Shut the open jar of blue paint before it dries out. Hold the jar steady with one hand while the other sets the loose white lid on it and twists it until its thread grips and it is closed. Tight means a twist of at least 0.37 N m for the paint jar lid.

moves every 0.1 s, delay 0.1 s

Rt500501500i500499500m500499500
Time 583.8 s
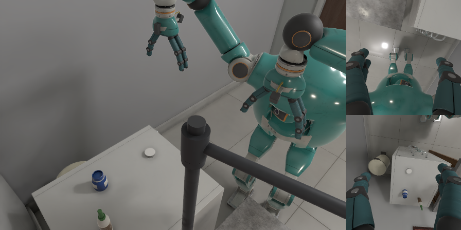C542 R493608441499600499579500438126t500425646i512574647m488574647e523579503 L562613370500600500421500562127t500575645i512426647m488426647e629579346

R498505499499499501500t500509500i500491500m500491500
R494512499498497502500t500512500i500488500m500488500
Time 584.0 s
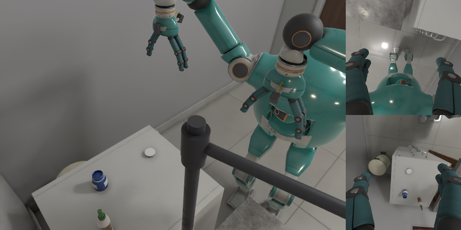C542 R493608441499600499579500438126t500426646i512573647m488573647e523579503 L562613370500600500421500562127t500575645i512426647m488426647e629579346

R489522499496494503500t500511500i500489500m500489500
R484531498493492504500t500508499i500490499m500490499
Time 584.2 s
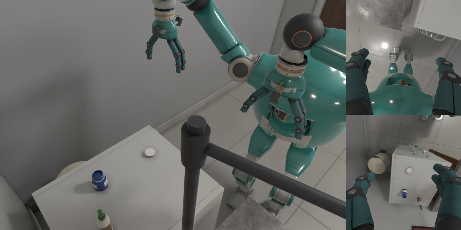C542 R491611440497600497580501441111t500435646i512563647m488563647e522580504 L562613370499600500421500562127t500575645i512426647m488426647e629579346

R481538496492491505500t500506500i500489500m500489500
R479543494491489505500t500506500i500489500m500489500e490525519
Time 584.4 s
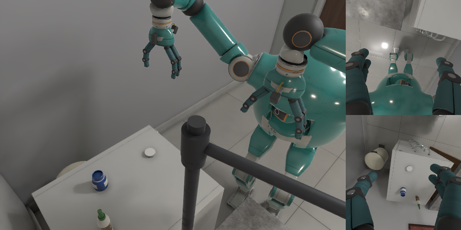C542 R487619440494599491584500446101t500440646i512557647m488557647e518586508 L562613370499600500421499562127t500575645i512426647m488426647e629579346

R478544492490488505500t500506500i500488500m500488500e501513517
R477543492490489505500t500507500i500490500m500490500
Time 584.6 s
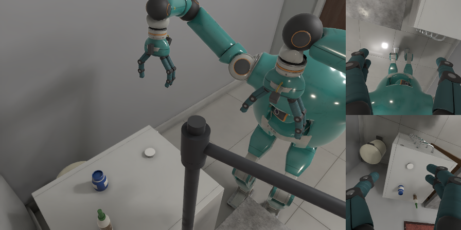C542 R482628438492598484588500453091t500443646i512551647m488551647e515592512 L562613370500600500421500562127t500575645i512426647m488426647e629579346

R474542489490489504500t500508500i500496500m500496500
R473540485489489504500t500509500i500497500m500497500
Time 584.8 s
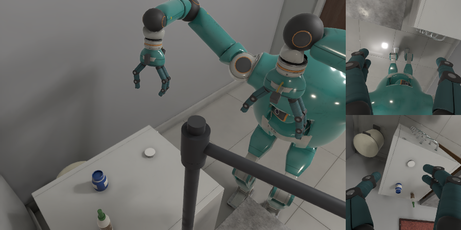C542 R477638436490597476592500461080t500447646i512545647m488544647e516595515 L562613370499600500421499562127t500575645i512426647m488426647e629579346

R472537480489489504500t500503500i500499500m500499500
R472534476489489503500t500506500i500491499m500491499
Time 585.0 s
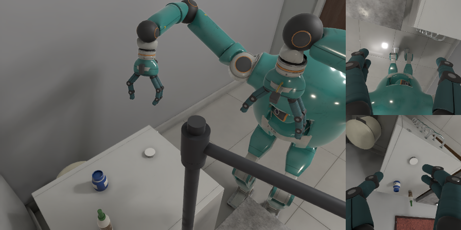C542 R471646432490594467595500469074t500452646i512544647m488544647e515597515 L562613370499600500421500562127t500575645i512426647m488426647e629579346

R471529471489489503500t500501500i500499500m500499500
R471524467489490503500t500503500
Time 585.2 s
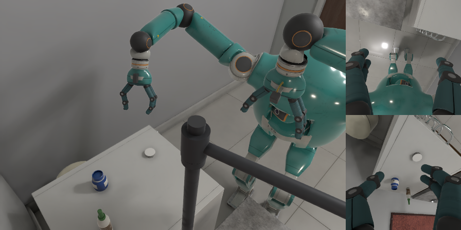C542 R465653426491591459597499478069t500454646i512540646m488540646e511600514 L562613370499600500421499562127t500575645i512426647m488426647e629579346

R472518462492493502500
R473512459497497501500
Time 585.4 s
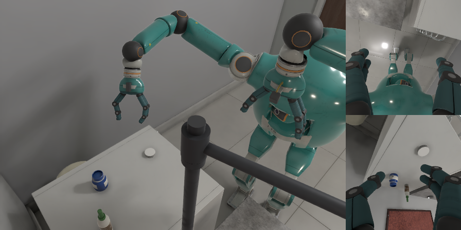C542 R459658418493587452599500485070t500455646i512541647m488541647e505606510 L562613370499600500421500562127t500575645i512426647m488426647e629579346

R474508457
R474506456e476536452
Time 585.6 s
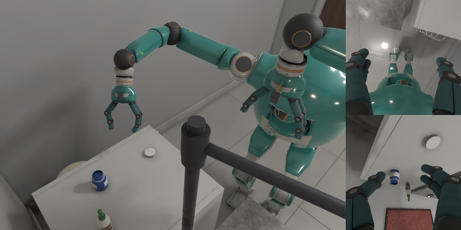C542 R453660409494587451599500487069t500456646i512542647m488542647e498615503 L562613370499600500421500562127t500575645i512426647m488426647e629579346

R475506455
R476507455
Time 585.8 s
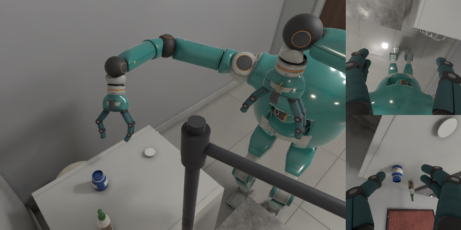C542 R447661399494587451599499486069t500456646i512542647m488542647e492624492 L562613370499600500421500562127t500575645i512426647m488426647e629579346

R479510460
R483512465
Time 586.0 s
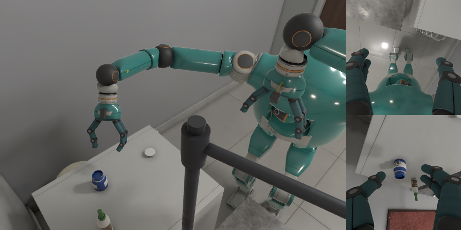C542 R442663390494587451599499486069t500456646i512542647m488542647e489629480 L562613370499600500421500562127t500575645i512426647m488426647e629579346

R488512475
R493512485
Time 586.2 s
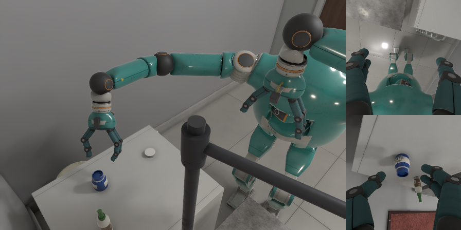C542 R439666383494587451599499486069t500456646i512542647m488542647e489632470 L562613370499600500421500562127t500575645i512426647m488426647e629579346

R497508493
R499504497
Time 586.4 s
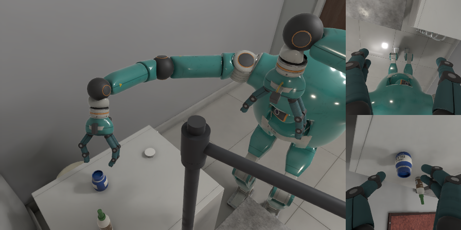C542 R437668380494587451599499486069t500456646i512542647m488542647e489633466 L562613370499600500421500562127t500575645i512426647m488426647e629579346

hold
hold
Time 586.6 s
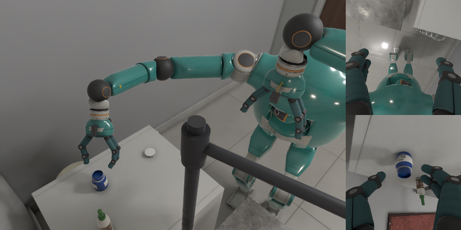C542 R437669380493587451599500486069t500456646i512542647m488542647e489633465 L562613370499600500421500562127t500575645i512426647m488426647e629579346

R500501500i500499500m500499500
R500507496t500503500i500498500m500498500
R499514492t500510499i500492499m500492499
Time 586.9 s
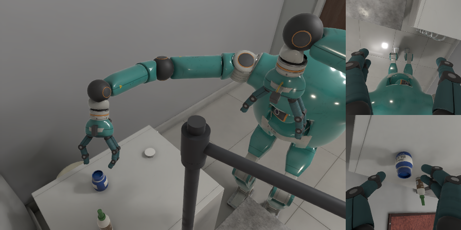C542 R437669380493587451599500486069t500456646i512542647m488542647e489634465 L562613370499600500421500562127t500575645i512426647m488426647e629579346

R499521488t500503500i500497500m500497500
R499524486t500499500i500501500m500501500
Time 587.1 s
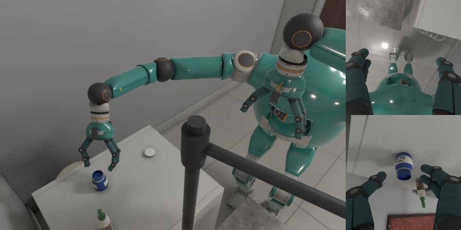C542 R437672378493587451599500486064t500459646i512540647m488540647e489635463 L562613370499600500421500562127t500575645i512426647m488426647e629579346

R499522487
R499516490
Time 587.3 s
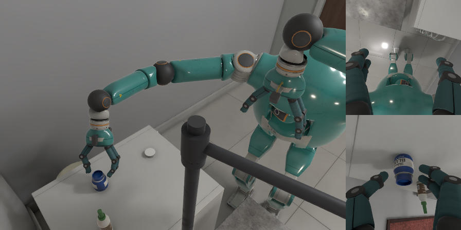C542 R437677375493587451599500486061t500461646i512538647m488538647e489637460 L562613370499600500421500562127t500575645i512426647m488426647e629579346

R499512493
R499509495
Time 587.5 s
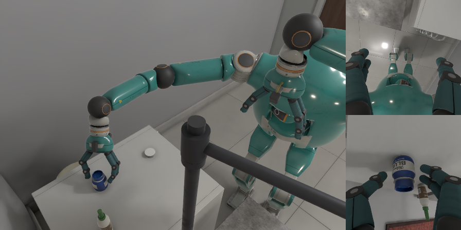C542 R437680373493587451599500486064t500459646i512540647m488540647e489639458 L562613370500600500421500562127t500575645i512426647m488426647e629579346

R500506497
hold
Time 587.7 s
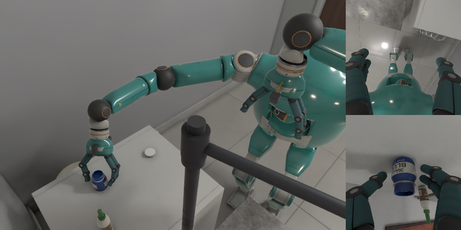C542 R437683372493587451599500486065t500459646i512540647m488540647e490640456 L562613370499600500421500562127t500575645i512426647m488426647e629579346

hold
Rt500504500i500496500m500496500
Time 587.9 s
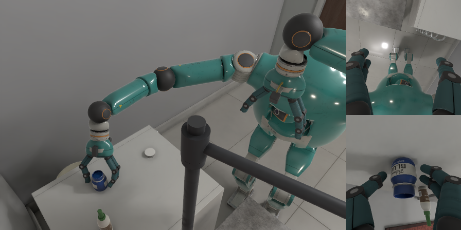C542 R437683371493587451599500486065t500459646i512540647m488540647e490640456 L562613370499600500421500562127t500575645i512426647m488426647e629579346

Rt500512500i500488500m500488500
Rt500512500i500488500m500488500
Rt500512500i500488500m500488500
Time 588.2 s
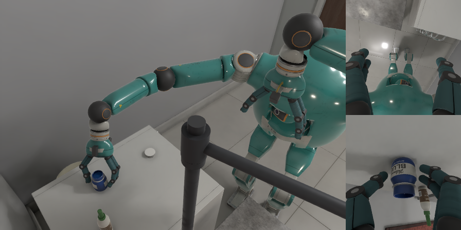C542 R437683371493587451599500486057t500463646i512537647m488537647e490640456 L562613370499600500421500562127t500575645i512426647m488426647e629579346

Rt500505499i500497499m500497499
Rt500515495i500489497m500490497
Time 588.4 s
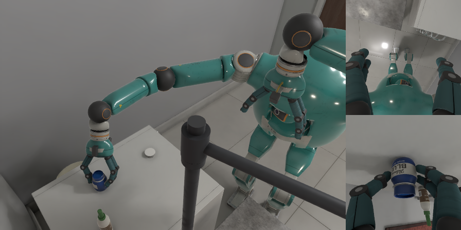C542 R437683372493587451599500486045t500469646i512530647m488530647e490640456 L562613370499600500421500562127t500575645i512426647m488426647e629579346

Rt500528488i500479493m500480493
Rt500535484i500472491m500473491
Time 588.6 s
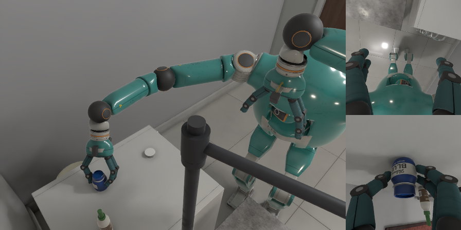C542 R437683372493587451599500486042t500471646i512530646m488529646e490640456 L562613370499600500421500562127t500575645i512426647m488426647e629579346

R500498500t500533485
R500493500t500533485i500470490m500472491
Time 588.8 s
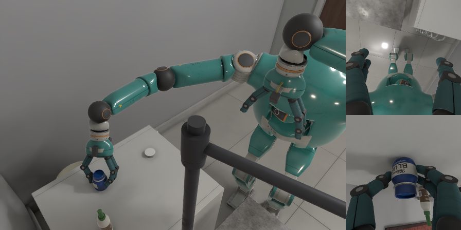C542 R437683372493587451599500486039t500473644i512530646m488528646e490640456 L562613370500600500421500562127t500575645i512426647m488426647e629579346

R500488500
R500487500t500534484i500471490
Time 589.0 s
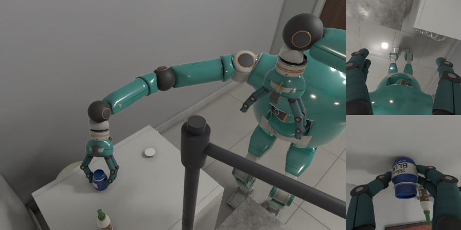C542 R437682372493587451599500486039t500473644i512529646m488528646e490640456 L562613370500600500421500562127t500575645i512426647m488426647e629579346

R500488499
R500492500
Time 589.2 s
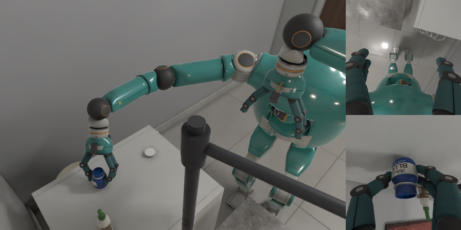C542 R437679372493587451599500486039t500473644i512529646m488528646e490638456 L562613370499600500421500562127t500575645i512426647m488426647e629579346

hold
R500500500
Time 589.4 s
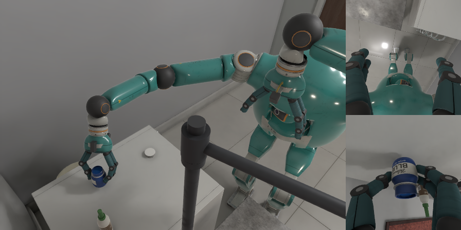C542 R437678371493587451599500486039t500473644i512529646m488528646e490638456 L562613370499600500421500562127t500575645i512426647m488426647e629579346

hold
hold
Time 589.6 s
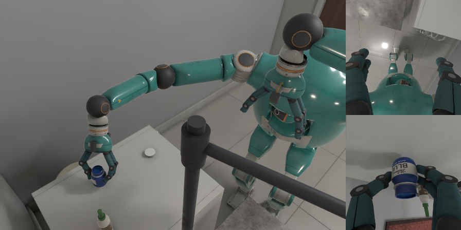C542 R437678372493587451599500486039t500473644i512529646m488528646e490638456 L562613370500600500421500562127t500575645i512426647m488426647e629579346

hold
hold
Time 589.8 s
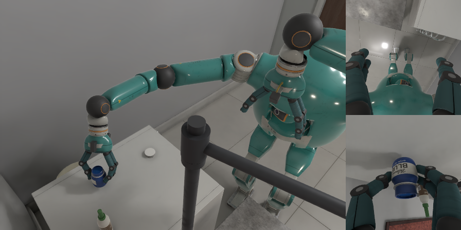C542 R437678371493587451599500486039t500473644i512529646m488528646e490638456 L562613370500600500421500562127t500575645i512426647m488426647e629579346

hold
hold
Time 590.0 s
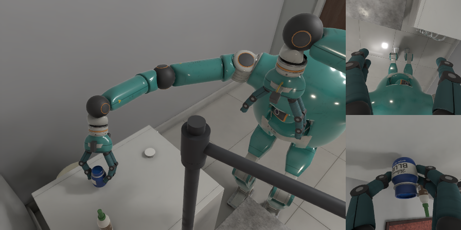C542 R437678371493587451599500486039t500473644i512529646m488528646e490638456 L562613370500600500421500562127t500575645i512426647m488426647e629579346

R508500500500498500500
R516500501500496500500
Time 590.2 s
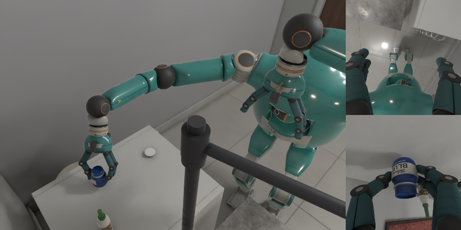C542 R437678371493587451599500486039t500473644i512529646m488528646e490638456 L562613370500600500421500562127t500575645i512426647m488426647e629579346

R524499501500492500500
R530499501500489499500
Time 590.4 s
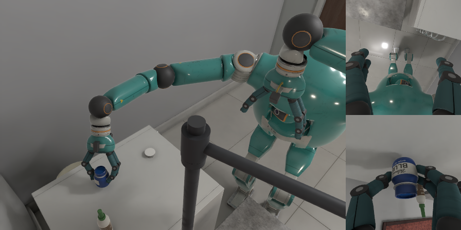C542 R440678371494587451599500489039t500473644i512529646m488528646e489638458 L562613370500600500421500562127t500575645i512426647m488426647e629579346

R538500501501486499500
R542499501501484499500
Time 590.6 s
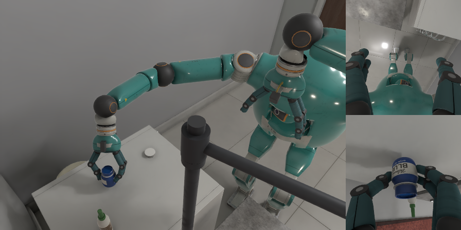C542 R446678371499587450600500497039t500473644i512529646m488528646e489638462 L562613370499600500421500562127t500575645i512426647m488426647e629579346

R545499501501483499500
R545500501501484499500
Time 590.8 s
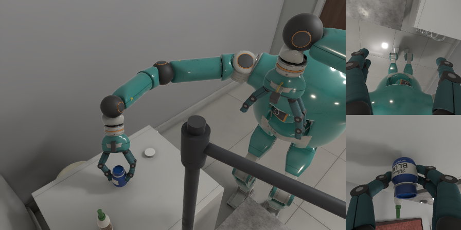C542 R456678372504587451600500508039t500473644i512529646m488528646e489638465 L562613370500600500421500562127t500575645i512426647m488426647e629579346

R542502501501484499500
R537503501501486499500 L499501500t500496500i500504500m500504500
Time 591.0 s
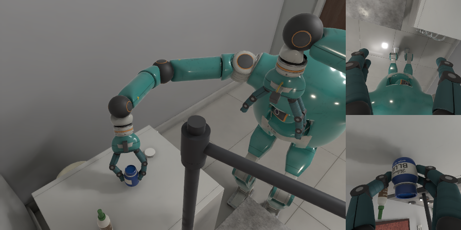C542 R463678372509588452598499518039t500473644i512529646m488528646e489638467 L562613370500600500421500562127t500575645i512426647m488426647e629579346

R530505501501489499500 L496504499499502502500t500488500i500512500m500512500
R522506500500492500500 L493508499498504505500t500488500i500512500m500512500
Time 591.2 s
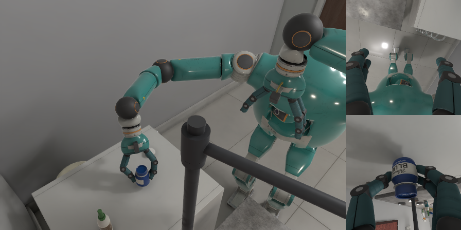C542 R474678372516588455595499531039t500473644i512529646m488528646e489639468 L562613370499600500421500562127t500574646i512427647m488427647e629579346

R514508500500496500500 L488514498498507508500t500490500i500511500m500511500
R507508500 L483519497497509511500t500493500i500511500m500511500
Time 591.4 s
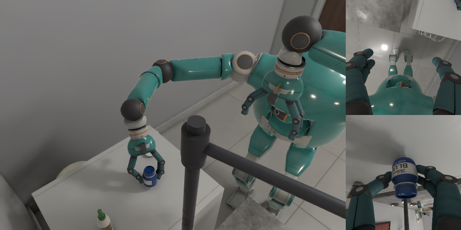C542 R479680372518588456593499537039t500473644i512529646m488528646e489640469 L560615370496600499423498564112t500565646i512437647m488437647e629580345

R503508500 L480523496497511513500t500494500i500511500m500511500
R501507500t500526490i500478494m500479494 L479524495496512514500t500495500i500511500m500511500
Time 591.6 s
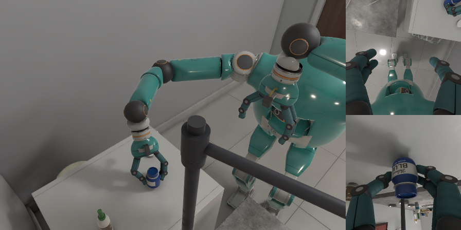C542 R481682372519588457593499538039t500473644i512529646m488528646e489640469 L556619369488599497428493569101t500560646i512442647m488442647e630582343

R500504500t500509498i500492499m500492499 L478525495496512514500t500494500i500511500m500511500
Rt500499500i500501500m500501500 L478525496496511514500t500493500i500504500m500504500
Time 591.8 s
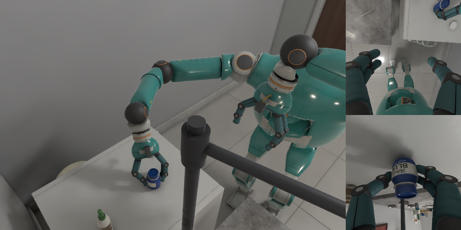C542 R481683372519588457593499538039t500473644i512529646m488528646e489641469 L551624368478597496436488576091t500557646i512449647m488449647e631585339

Rt500498500i500502500m500502500 L478526496496512515500t500492500i500504500m500504500e506515487
Rt500498500i500503500m500503500 L478525495496512515500t500491500i500503500m500503500
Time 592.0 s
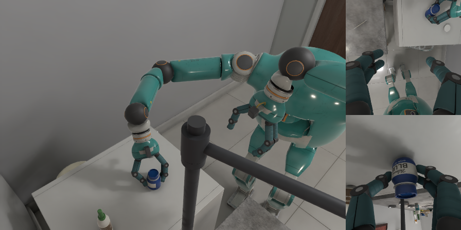C542 R481683372519588456593499538041t500471645i512530647m488529647e489641469 L546630367468595496444484581082t500553646i512454647m488454647e631589337

Rt500497500i500504500m500504500 L478525495496512514500t500499500
Rt500486500i500511500m500512500 L477526495496512514500t500488499i500513499m500513499
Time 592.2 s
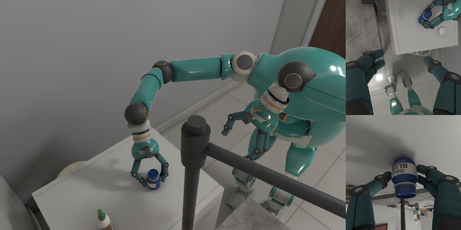C542 R481683372519588457593499538045t500470645i512532647m488531647e489641469 L541635366457590497454481586076t500548646i512455647m488455647e632592334

Rt500485501i500511500m500512500 L477526495496512514500t500498500i500501500m500501500
L478525495496511514500t500498500
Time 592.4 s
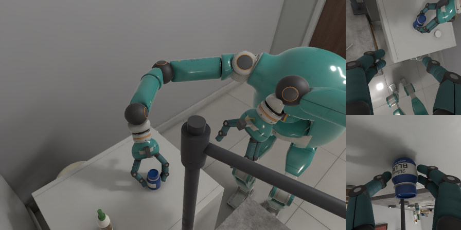C542 R481684372519588457593499538052t500466645i512536647m488535647e489641469 L536640366448585498464479591070t500546646i512459647m488459647e633597331

R499495502 L478526495497511515500t500502500
R498490505m500502500 L478526495497512515500
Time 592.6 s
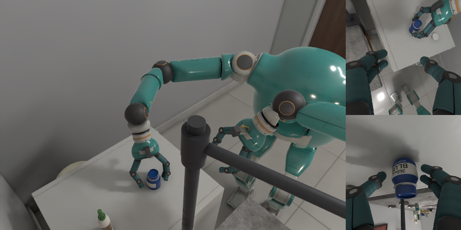C542 R481684372519588457593499538069t500456646i512542647m488542647e489641469 L531646365439579501474479594066t500543646i512460647m488460647e633602329

R497484508502499501500 L478526495496512514500
R496479511505497502500 L477526495495512514500
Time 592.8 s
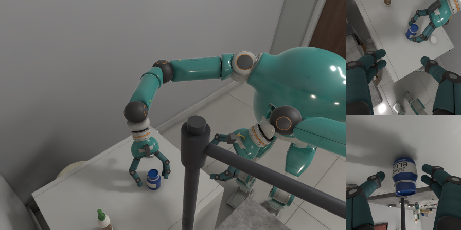C542 R481682373519588456593499537072t500455646i512543647m488543647e489640470 L526651364431572505485478596069t500543646i512458647m488458647e633609326

R494475519508495504500 L477526496496512514500e497529494
R494476527511493505500t500504500i500496500m500496500 L477526496496512514500e496530496
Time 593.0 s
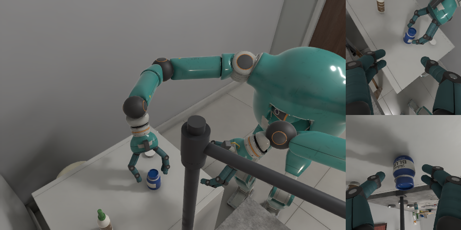C542 R480677375519590460592499539072t500455646i512544647m488544647e488638470 L521657363424565510496481598069t500544646i512458647m488458647e632615324

R495481536513492507500t500505500i500495500m500495500 L477526497496512515500e494531498
R495488541514492508500i500495500m500495500 L477527499496512515500
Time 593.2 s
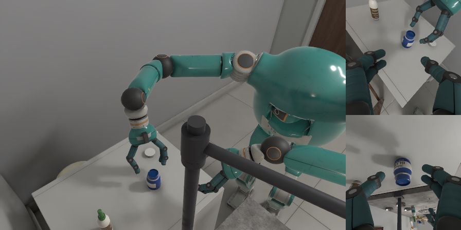C542 R479672381517593468590499544071t500455646i512543647m488543647e488634471 L515662362419557515507483598069t500544646i512458647m488458647e631621324

R495494543513492508500t500505500i500495500m500495500 L476525500496512514500
R497501542513492508500 L476526502496512514500
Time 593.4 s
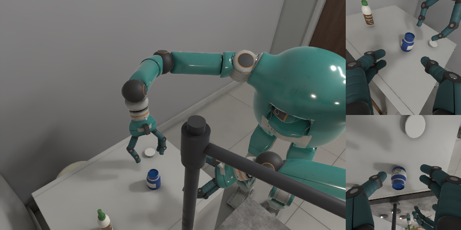C542 R477669390513597478587500549064t500459646i512540647m488540647e489630473 L510667362415548521517488598069t500544646i512458647m488458647e630628324

R498512532511492507500t500516497i500488498m500488498 L478521503497510513500
R499521520510493506500t500505499i500496499m500496499 L482518504498508511500
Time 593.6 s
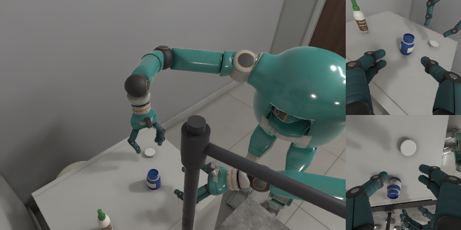C542 R477669400508599488584500554059t500461646i512537647m488537647e489628478 L505673363413540528527493596069t500544646i512458647m488458647e626632325

R500521510507495505500t500498500i500501500m500501500 L486512503498506508500
R500515503504497504500i500505501m500505501 L491508502498504505500
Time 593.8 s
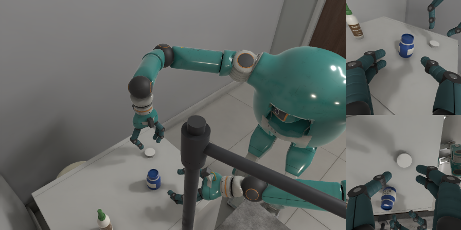C542 R476673405503600496581500558045t500470644i512531646m488531646e489628479 L501677364412533533534497594069t500544646i512458647m488458647e622633327

R500508500502499502500 L496503501499502503500
hold
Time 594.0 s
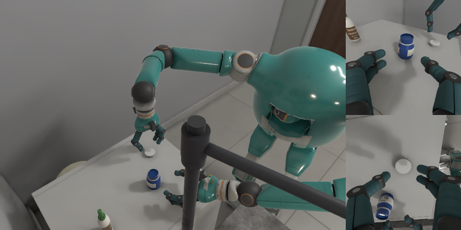C542 R476677406500600499580500560053t500464645i512534646m488535646e489629479 L499679365411530535537500593069t500544646i512458647m488458647e619632329

hold
R500500500
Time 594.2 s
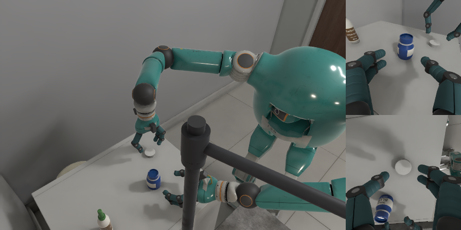C542 R476678405500600500580500560056t500463645i512536647m488536647e489629479 L499679365411529536538500593069t500544646i512458647m488458647e618633329

R500502500t500501500i500499500m500499500 L500501500
R500510499t500505500i500496500m500496500 L496506505t500494499i500504499m500504499
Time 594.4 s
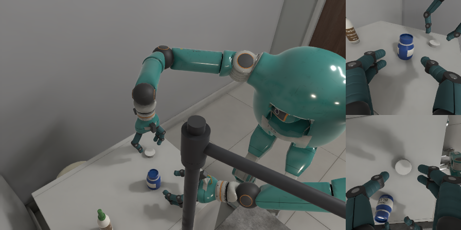C542 R476678405500600500580500560056t500463645i512536647m488536647e489629479 L499679365411529536537500593069t500544646i512458647m488458647e618633329

R500518499t500501500i500499500m500499500 L491511510t500498500i500502500m500502500
R500520499 L481512513t500492499i500506499m500506499
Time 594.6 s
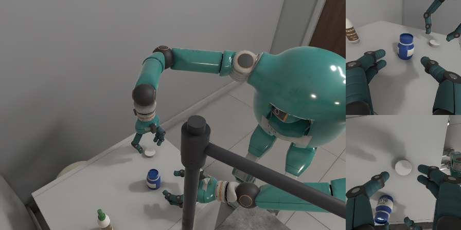C542 R476679405500600500580500560054t500464645i512535647m488535647e489630479 L498680366411529536537500593067t500542646i512458647m488458647e618634330

R500517500 L473510512t500501500i500499500m500499500
R500513500 L474508511t500502500i500499500m500499500
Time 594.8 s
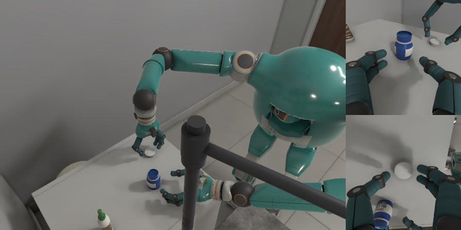C542 R476683405500600500580500560052t500465645i512534647m488534647e489632479 L496682368411529536537500593064t500540645i512460646m488460646e614637332

R500511500 L479506508
L485505505
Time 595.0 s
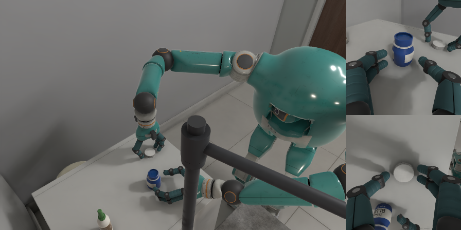C542 R476687405500600500580500560053t500464645i512534647m488535647e489633479 L489684371411529536538500593063t500540645i512461646m488461646e608636337

L489504503
L493503501
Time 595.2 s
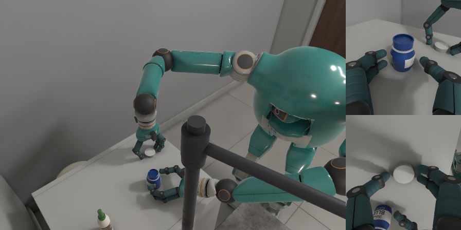C542 R476687405500600500580500560053t500464645i512534646m488535646e489633479 L485685372411529536538500593064t500541645i512460646m488460646e604636341

hold
hold
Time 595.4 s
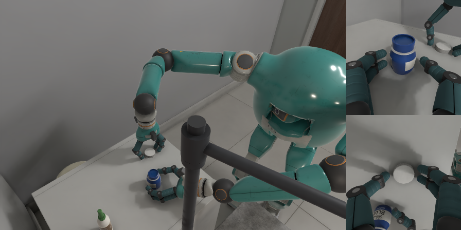C542 R476687405500600500580500560053t500464645i512535646m488535646e489633479 L484686373411529536538500593065t500541645i512460646m488460646e603636343

Rt500504500i500496500m500496500 L500500500t500496500i500504500m500504500
Rt500512500i500488500m500488500 Lt500488500i500512500m500512500
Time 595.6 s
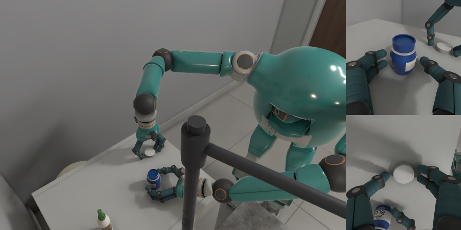C542 R476687405500600500580500560053t500464645i512535646m488535646e489633479 L484686373411529536538500593065t500541645i512460646m488460646e602636343

Lt500488500i500512500m500512500
Rt500512500i500488500m500488500 Lt500488500i500512500m500512500
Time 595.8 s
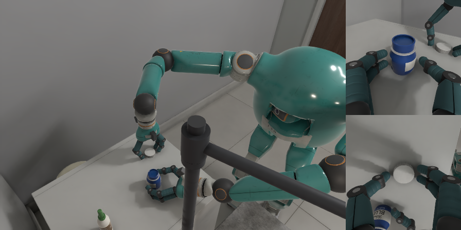C542 R476687405500600500580500560048t500467645i512532646m488532646e489633479 L484686373411529536537500593057t500537645i512464647m488464647e603636343

Rt500506498i500496499m500496499 Lt500496499i500503499m500503499
Rt500519493i500486496m500488496 Lt500484495i500511497m500512497
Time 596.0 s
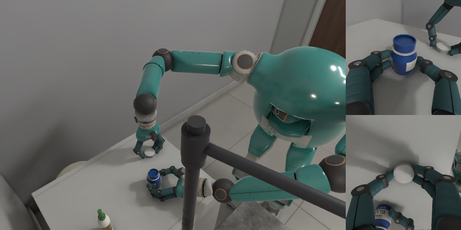C542 R476687405500600499580501560036t500473646i512526646m488525646e489633479 L484686373411529536537500593044t500531646i512470647m488470647e603636343

Rt500531486i500477492m500479492 Lt500471488i500521493m500522493
R500504501t500533484i500474490m500476491 Lt500465484i500527491m500527491
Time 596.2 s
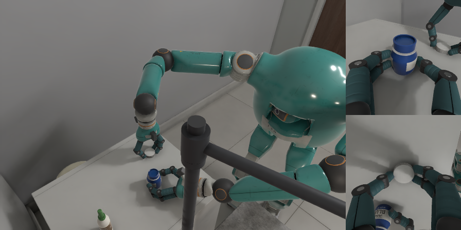C542 R476687405499600499580501560034t500473645i512525646m488524646e489633479 L484686373411529536537500593044t500531646i512470647m488470647e603636343

Rt500533484i500472490m500475490
R500500500m500474490 Lt500466485i500528490m500529490
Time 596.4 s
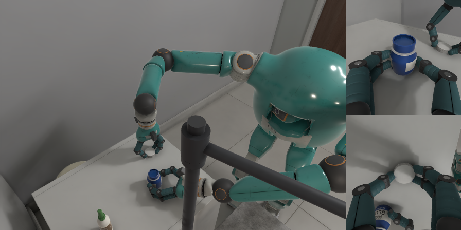C542 R476687405500600500580500560031t500476644i512525646m488523646e489633479 L484686373411529536537500593041t500528644i512471646m488471646e603636343

R500495500
R499485500
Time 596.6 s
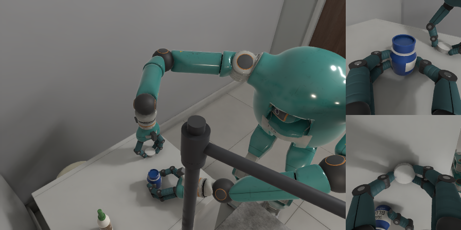C542 R476687405500600500580500560031t500477644i512525646m488523645e489633479 L484686373411529536537500593041t500528644i512471646m488471646e603636343

R499477500
R500478500
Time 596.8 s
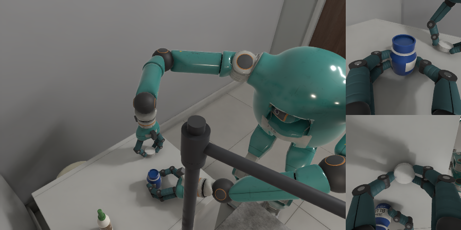C542 R476685405500600500580500560030t500477644i512525646m488523645e489632479 L484686373411529536537500593041t500528644i512471646m488471646e603636343

R500482499
R500490500e500494499
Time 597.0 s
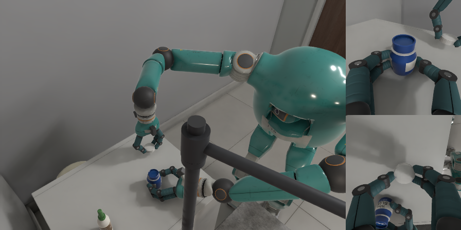C542 R476680405500600500580500560030t500477644i512525646m488523646e489630479 L484686373411529536537500593041t500528644i512471646m488471646e603636343

R500496500e500495499
hold
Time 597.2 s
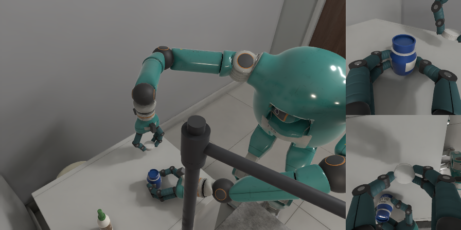C542 R476677405500600500580500560030t500477644i512525646m488523646e489629478 L484686373411529536537500593041t500528644i512471646m488471646e603636343

hold
R500500500500490500500
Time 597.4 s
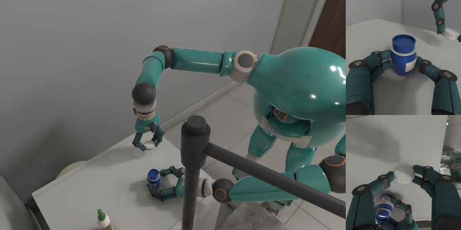C542 R476677405500600500580500560030t500477644i512525646m488523645e489629478 L484686373411529536537500593041t500528644i512471646m488471646e603637342

R500500500500479500500
R500500500500470500500
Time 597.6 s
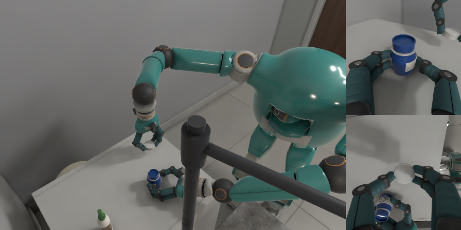C542 R476677405500600500579500561030t500477644i512525646m488523645e489629478 L484686373411529536537500593041t500528644i512471646m488471646e603637342

R500500500500462500500
R500500500500454500500
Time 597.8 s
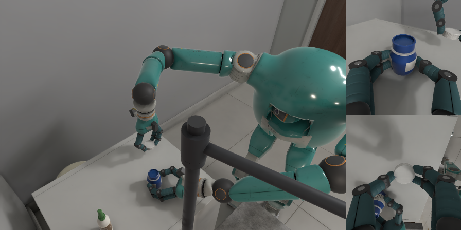C542 R476677405500600500561500579030t500477644i512525646m488523646e489629478 L484686373411529536537500593041t500528644i512471646m488471646e603637342

R500500500500449500500
R500500500500446500500
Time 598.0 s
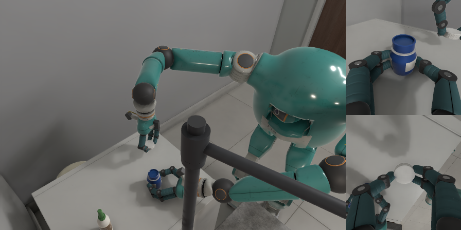C542 R476677405500600500532500595030t500477644i512525646m488523645e489629478 L484686373411529536537500593041t500528644i512471646m488471646e603637342

R500500500500445499500
R500500500500445499500
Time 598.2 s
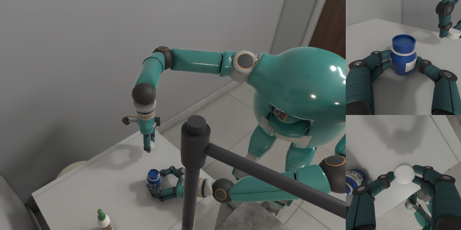C542 R476677405500600500492500600030t500477644i512525646m488523646e489630478 L484686373411529536537500593041t500528644i512471646m488471646e603637342

R500500500499446500500e500497501
R500499500499446500500
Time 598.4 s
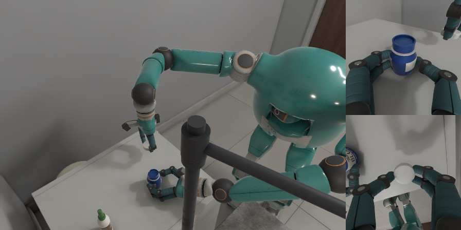C542 R476677405500600500453500588030t500477644i512525646m488523645e489630478 L484686373411529536537500593041t500528644i512471646m488471646e603637342

R500499500500446500500
R500500500500446500500
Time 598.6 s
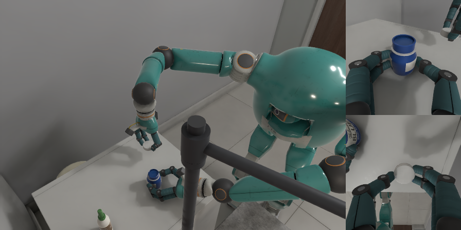C542 R476677405500600500423500563030t500477644i512525646m488523646e489630478 L484686373411529536537500593041t500528644i512471646m488471646e603637342

R500500500500447499500
R500500500500453499500
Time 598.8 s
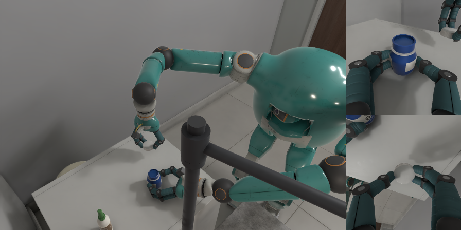C542 R476677405500600500404500528030t500477644i512525646m488523646e489630478 L484686373411529536537500593041t500528644i512471646m488471646e603637342

R500499499499460500500
R500493497499470500500
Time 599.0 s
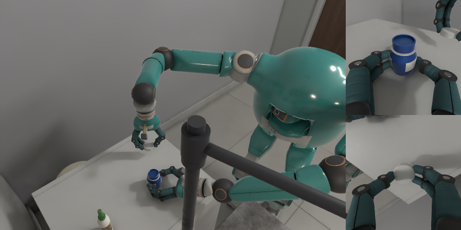C542 R476677405500600500400500492030t500477644i512525646m488523646e489630478 L484686373411529536537500593041t500528644i512471646m488471646e603637342

R501486495500477500500
R503480489500480500500
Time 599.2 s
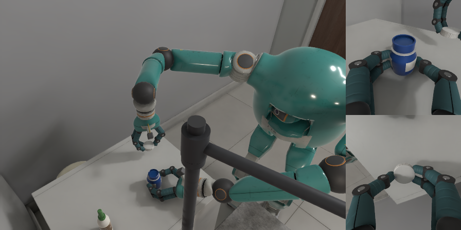C542 R476675405500600500405500469030t500477644i512525646m488523645e489630477 L484686373411529536537500593041t500528644i512471646m488471646e603637342

R503478482500481500500
R505481471500482500500e500497466
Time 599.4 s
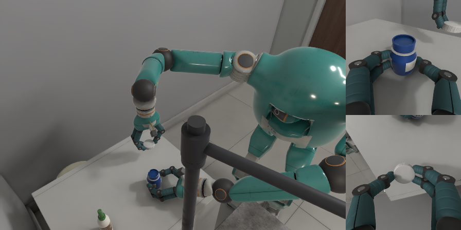C542 R477671403500600500411500455031t500477644i512525646m488523646e489630475 L484686373411529536537500593041t500528644i512471646m488471646e603637342

R508487463500482500500e502494460
R509494459500481500500e504493459
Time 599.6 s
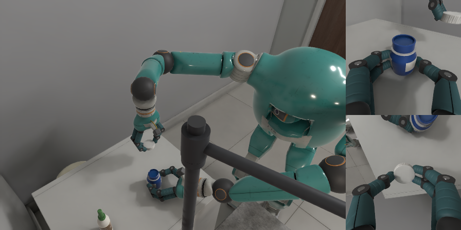C542 R478667397500600500418500443031t500477644i512525646m488523646e489629468 L484686373411529536537500593041t500528644i512471646m488471646e603637342

R508499460500481500500
R507504466500481500500
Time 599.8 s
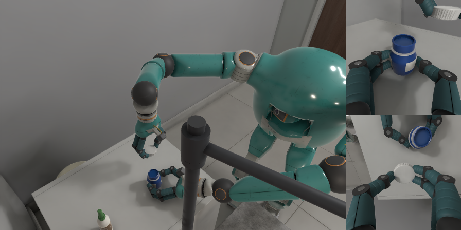C542 R480665388500600500427500432031t500477644i512525646m488523646e489628459 L484686373411529536537500593041t500528644i512471646m488471646e603637342

R505505472499482501500
R504507481499485501500
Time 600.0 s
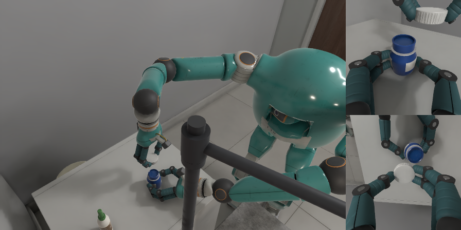C542 R481666380501600500438501422031t500477644i512525646m488523646e491628451 L484686373411529536537500593041t500528644i512471646m488471646e603637342

R503506488500488500500t500531485i500472488
R501504494500493500500
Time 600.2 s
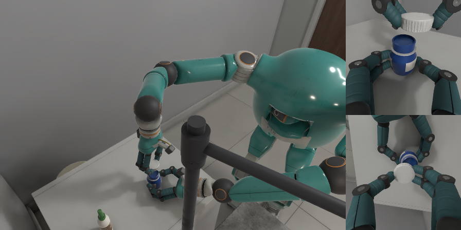C542 R482667376500600500447500415031t500477644i512525646m488523646e492629447 L484686373411529536537500593041t500528644i512471646m488471646e603637342

hold
hold
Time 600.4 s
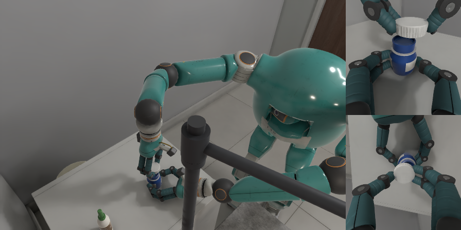C542 R482668374500600501453500412030t500476644i512525646m488523645e492630445 L484686373411529536537500593041t500528644i512471646m488471646e603637342

hold
R499505497
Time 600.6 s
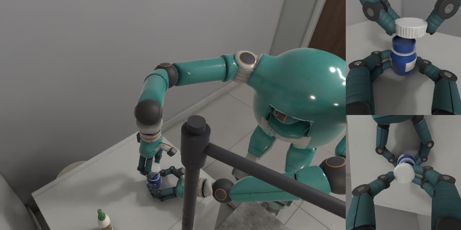C542 R482668374500600500453500412030t500476644i512525646m488523645e492630445 L484686373411529536537500593041t500528644i512471646m488471646e603637342

R498509494
R499510495
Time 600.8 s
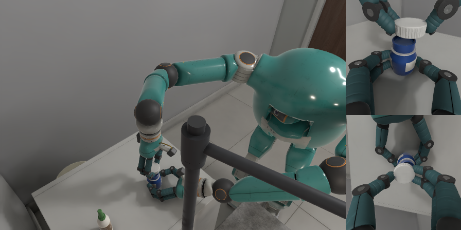C542 R482669374500600500453500412030t500476644i512525646m488523645e492630445 L484686373411529536537500593041t500528644i512471646m488471646e603637342

R500508498
R500508500
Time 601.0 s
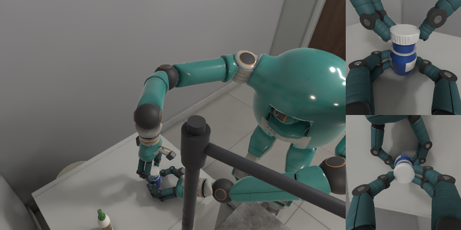C542 R482671372500600500453500412030t500476644i512525646m488523645e493631444 L484686373411529536537500593041t500528644i512471646m488471646e603637342

R500507500500501500500
R500504500500507500500
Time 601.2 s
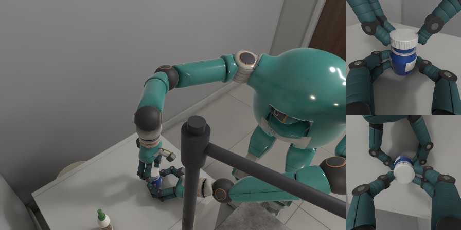C542 R482673372500600500453500412030t500476644i512525646m488523645e493632444 L484686373411529536537500593041t500528644i512471646m488471646e603637342

R500503500500514500500
R499503500500524500500
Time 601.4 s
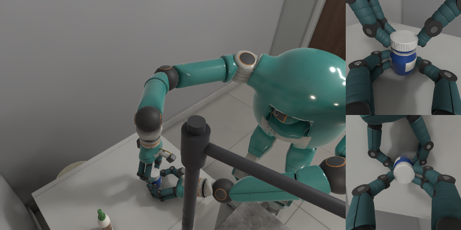C542 R482673372500600500449500414030t500476644i512524645m488523645e492632444 L484686373411529536537500593041t500528644i512471646m488471646e603637342

R500503500500534500500
R500503500501545500500
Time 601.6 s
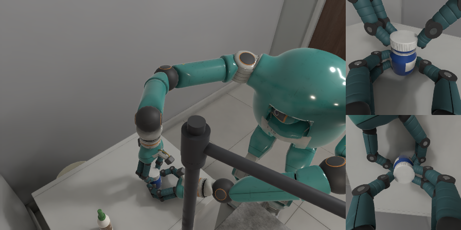C542 R482673372499600500436499423030t500476644i512524645m488523645e492632445 L484686373411529536537500593041t500528644i512471646m488471646e603637342

R499503500501552499500 Lt500467486i500529490
R499503499500555500500
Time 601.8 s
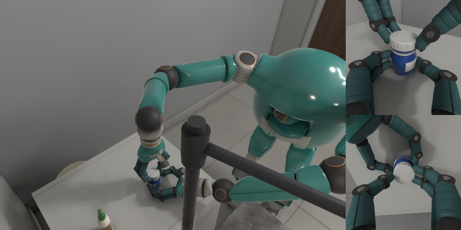C542 R482673372499600500415499447030t500476644i512524645m488523645e492632444 L484686373411529536537500593041t500528644i512471646m488471646e603637342

R499503499500556500500
R499503499500556500500
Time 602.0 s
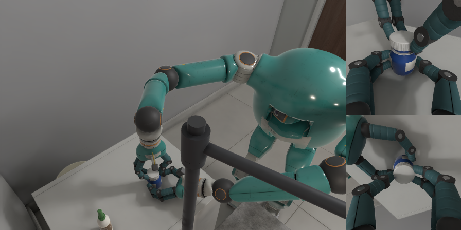C542 R482673372500600500401500484030t500476644i512524645m488522645e492632444 L484686373411529536537500593041t500528644i512471646m488471646e603637342

R499504500500556500500
R498504500501556500500
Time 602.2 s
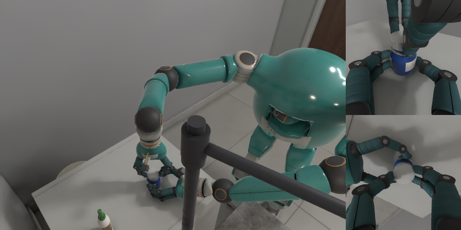C542 R482673372500600500403500525030t500476644i512524645m488522645e493633444 L484686373411529536537500593041t500528644i512471646m488471646e603637342

R498503500501557500500
R498503500500556500500
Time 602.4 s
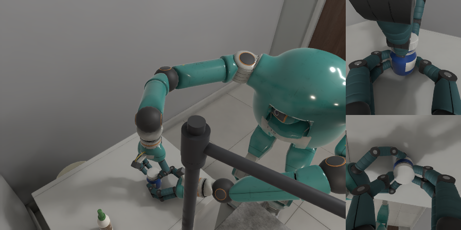C542 R482673372500600500421500562030t500476644i512524645m488522645e493633444 L484686373411529536537500593041t500528644i512471646m488471646e603637342

R498504500500556500500
R497504500501557500500
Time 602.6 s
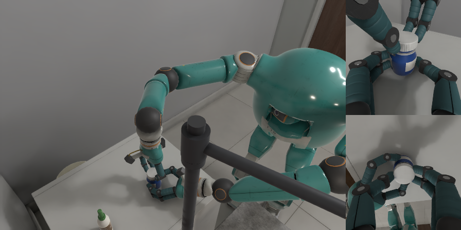C542 R482673372500600500452500588030t500476644i512524645m488523645e493633444 L484686373411529536537500593041t500528644i512471646m488471646e603637342

R497503500501556500500
R498503501501556501500
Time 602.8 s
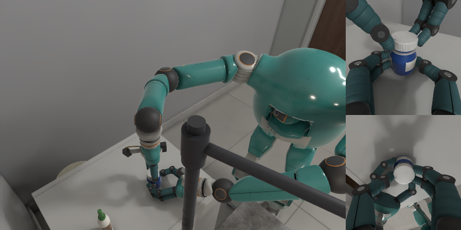C542 R482673372500600500492500600030t500476644i512524645m488523645e493633444 L484686373411529536537500593041t500528644i512471646m488471646e603637342

R498504501501556501500
R498504501500556500500
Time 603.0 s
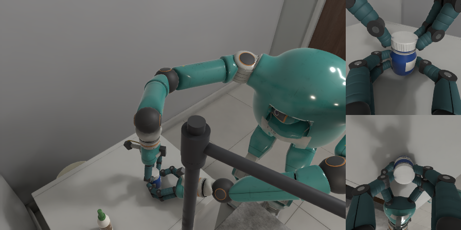C542 R482673372500600500532500595030t500476644i512524645m488523645e493634443 L484686373411529536537500593041t500528644i512471646m488471646e603637342

R498503502500556500500
R498503502501556500500
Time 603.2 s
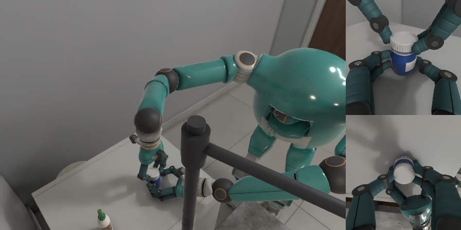C542 R482673371500600500567500574030t500476644i512524645m488523645e493634443 L484686373411529536538501593041t500528644i512471646m488471646e603637342

R498503502501557501500
R498503501501556501500
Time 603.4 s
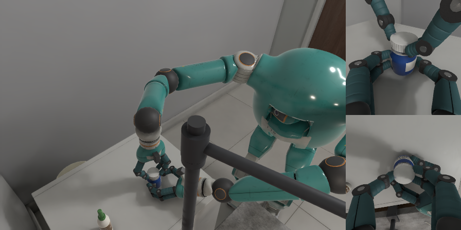C542 R482674372501600500591500541030t500476644i512524645m488523645e493634443 L484686373411529536538501593041t500528644i512471646m488471646e603637342

R499503502501555500500
R499503502500549500500
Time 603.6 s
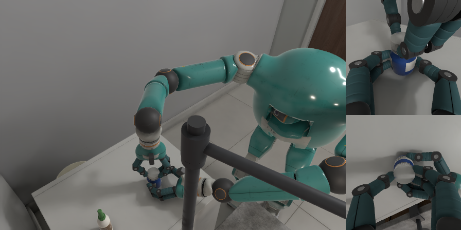C542 R482674372500600500600500502030t500476644i512524645m488523645e493635443 L484686373411529536538500593041t500528644i512471646m488471646e603637342

R499503501500542500500
R499503501501534500500e500499501
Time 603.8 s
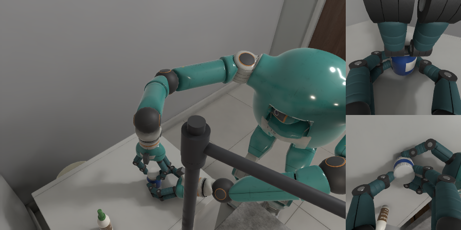C542 R482674372500600499594499465030t500476644i512524645m488523645e493635444 L484686373411529536538500593041t500528644i512471646m488471646e603637342

R500503501501528500500
R499503501501524501500
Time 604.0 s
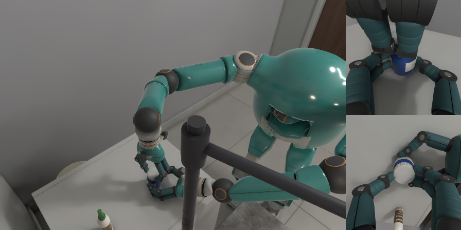C542 R482674372501600499582499443030t500476644i512524645m488523645e493635444 L484686373411529536538500593041t500528644i512471646m488471646e603637342

R499503501501519501500 Lt500468487m500531488
R499503501501512500500
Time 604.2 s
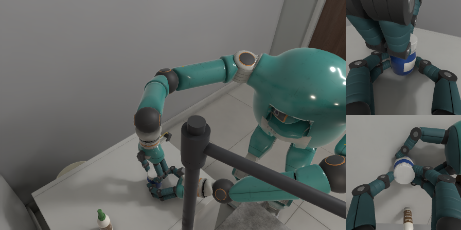C542 R482674372500600499572499430031t500476644i512524645m488523645e493635444 L484686373412529537539501592041t500527644i512470647m488469647e602636342

Lt500470489i500532488m500533487
hold
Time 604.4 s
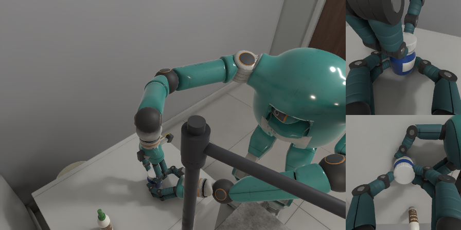C542 R482674372500600499567500426031t500476644i512524645m488523645e493635444 L484686373412529538539501592041t500526643i512470647m488469647e602635343

hold
Rt500517494i500486496m500486496 Lt500484495i500517495m500517495
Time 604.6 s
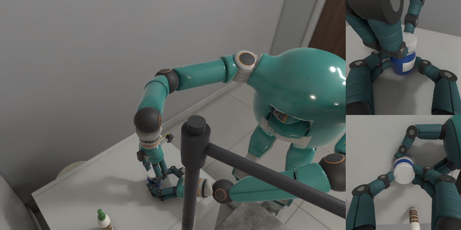C542 R482674372500600499567499425031t500476644i512524645m488523645e493635444 L484686373412529538540501592041t500527643i512470647m488469647e602635343

Rt500499500i500499500m500499500 Lt500499500i500499500m500500501
Rt500499500i500501500m500501500 Lt500501500i500499500m500499500
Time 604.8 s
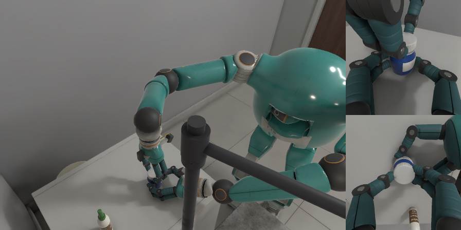C542 R482674372500600499567499425031t500476644i512524645m488524646e493635444 L484686373412529538540501592041t500527643i512469647m488469647e602635343

R498503501t500498500i500503500m500502500 Lt500503500i500498499m500498499
Rt500498500i500504500m500503500 Lt500504500i500497499m500497499
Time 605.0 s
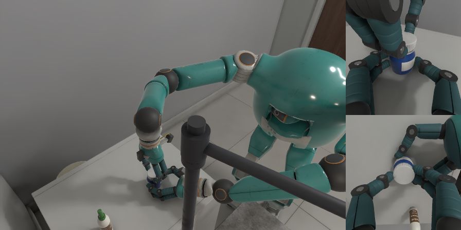C542 R482674372500600499566499425034t500474644i512525645m488525646e493635444 L484686373412529537539501592044t500528643i512467648m488467648e602636343

Rt500493500i500509500m500509500 Lt500509501i500493499m500493499
Rt500491501i500508501m500509501 Lt500511502m500494500
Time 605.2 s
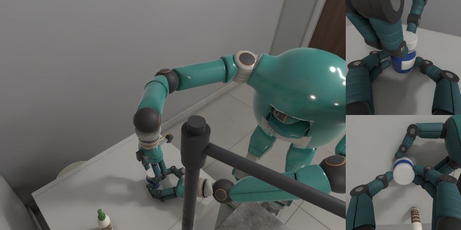C542 R481674372500600500565500424037t500472644i512527645m488526646e493635444 L484686373412529536538500592047t500530643i512466647m488466647e603636342

Li500496500
Rt500497501 Lt500504501
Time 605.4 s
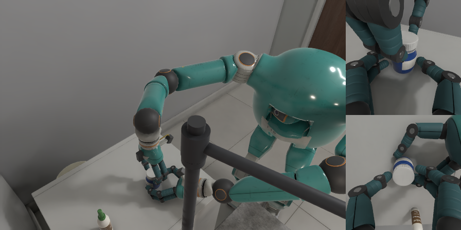C542 R481674372500600500564500424047t500468645i512532646m488532646e493635444 L484686373411529536538500593058t500536644i512462647m488462647e603637342

hold
R500497500t500492500i500509500m500508500 L502499499t500508500i500492500m500492500
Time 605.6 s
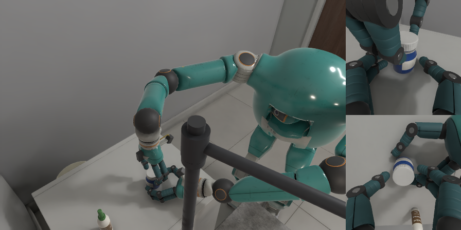C542 R481674372500600500564500423053t500464645i512534646m488534647e493635444 L484686373411529536537500593063t500540645i512461647m488461647e603637342

R500491500t500488500i500512500m500512500e500492500 L506498498t500509500i500491500m500491500
R500483500t500490500e500484500 L511496496
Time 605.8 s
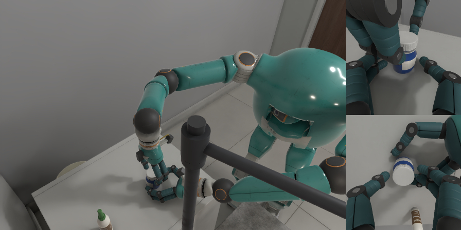C542 R481674372500600500564500423056t500463646i512536646m488536647e493635444 L484686373411529536537500593066t500542645i512459647m488459647e603637342

R500475500e501479499 L516495494
R500468500e503475498 L521492492
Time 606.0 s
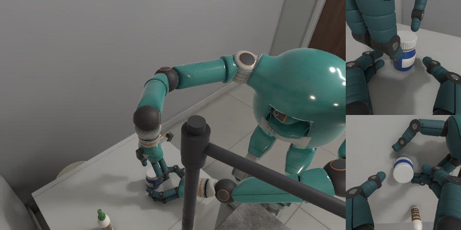C542 R481671372500600500564500423072t500455646i512544646m488544647e493632444 L486685372411529536537500593078t500548645i512453647m488453647e606637339

R500463500 L527488490
R500465499 L530486489
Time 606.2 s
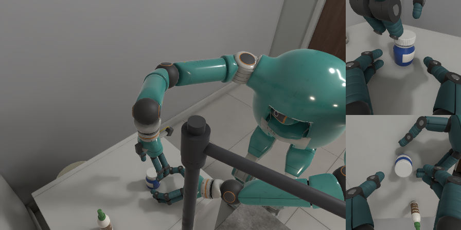C542 R481666372500600500564500423075t500453646i512545646m488546647e493627443 L489684370411529535537500593080t500549645i512452647m488452647e610638335

R500475499e506474498 L529489489
R499484500e504477500 L523488492
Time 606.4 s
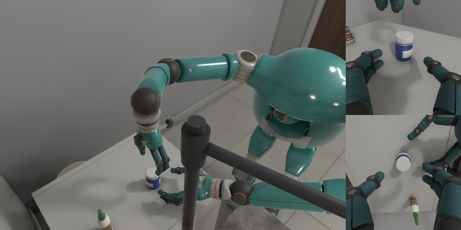C542 R482656372500600500564500423076t500453646i512546646m488546647e494622442 L497681367411529535537500593081t500549645i512452647m488452647e617637330

Re502488503 L517491495
R500499500 L510495497
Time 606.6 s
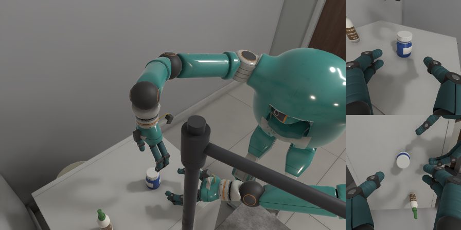C542 R481652372500600500564500423076t500453646i512546646m488546647e495617442 L502678365411529535537500593081t500549645i512452647m488452647e623637326

hold
R500500500
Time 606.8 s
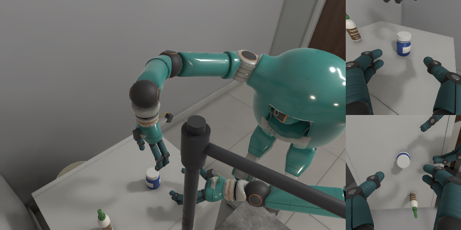C542 R481652372500600500564500423076t500453646i512546646m488546647e495616442 L505677364411529535537500593081t500549645i512452647m488452647e625636325

hold
hold
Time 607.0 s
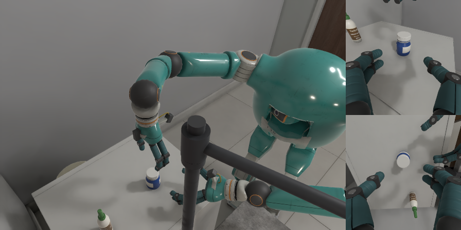C542 R481652372500600500564500423076t500453646i512546646m488546647e496616442 L505676364411529536537500593081t500549645i512452647m488452647e626636325

hold
hold
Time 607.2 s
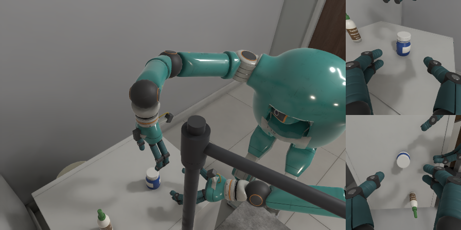C542 R481652372500600500564500423076t500453646i512546646m488546647e496616442 L505677364411529536537500593081t500549645i512452647m488452647e626635325

hold
hold
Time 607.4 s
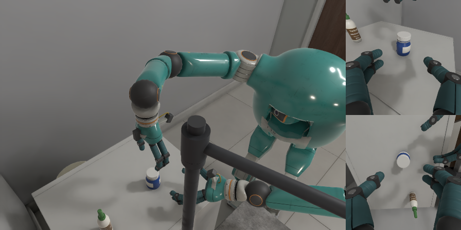C542 R481652372500600500564500423076t500453646i512546646m488546647e495616442 L505677364411529536537500593081t500549645i512452647m488452647e625635325

hold
hold
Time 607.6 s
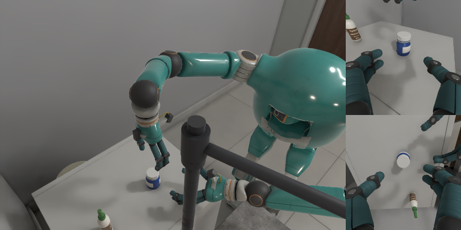C542 R481652372500600500564500423076t500453646i512546646m488546647e495616442 L505677364411529536537500593081t500549645i512452647m488452647e625635325

hold
hold
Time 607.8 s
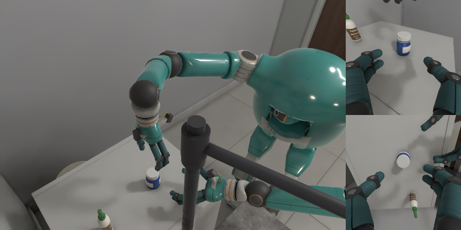C542 R481652372500600500564500423076t500453646i512546646m488546647e495616442 L505677364411529536537500593081t500549645i512452647m488452647e625635325

hold
hold
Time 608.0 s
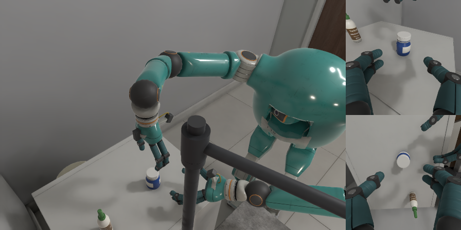C542 R481652372500600500564500423076t500453646i512546646m488546647e495616442 L505677364411529536537500593081t500549645i512452647m488452647e625635325

hold
hold
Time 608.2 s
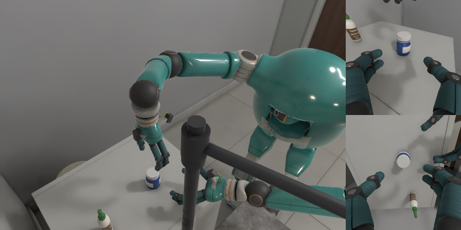C542 R481652372500600500564500423076t500453646i512546646m488546647e495616442 L505677364411529536537500593081t500549645i512452647m488452647e625635325

done
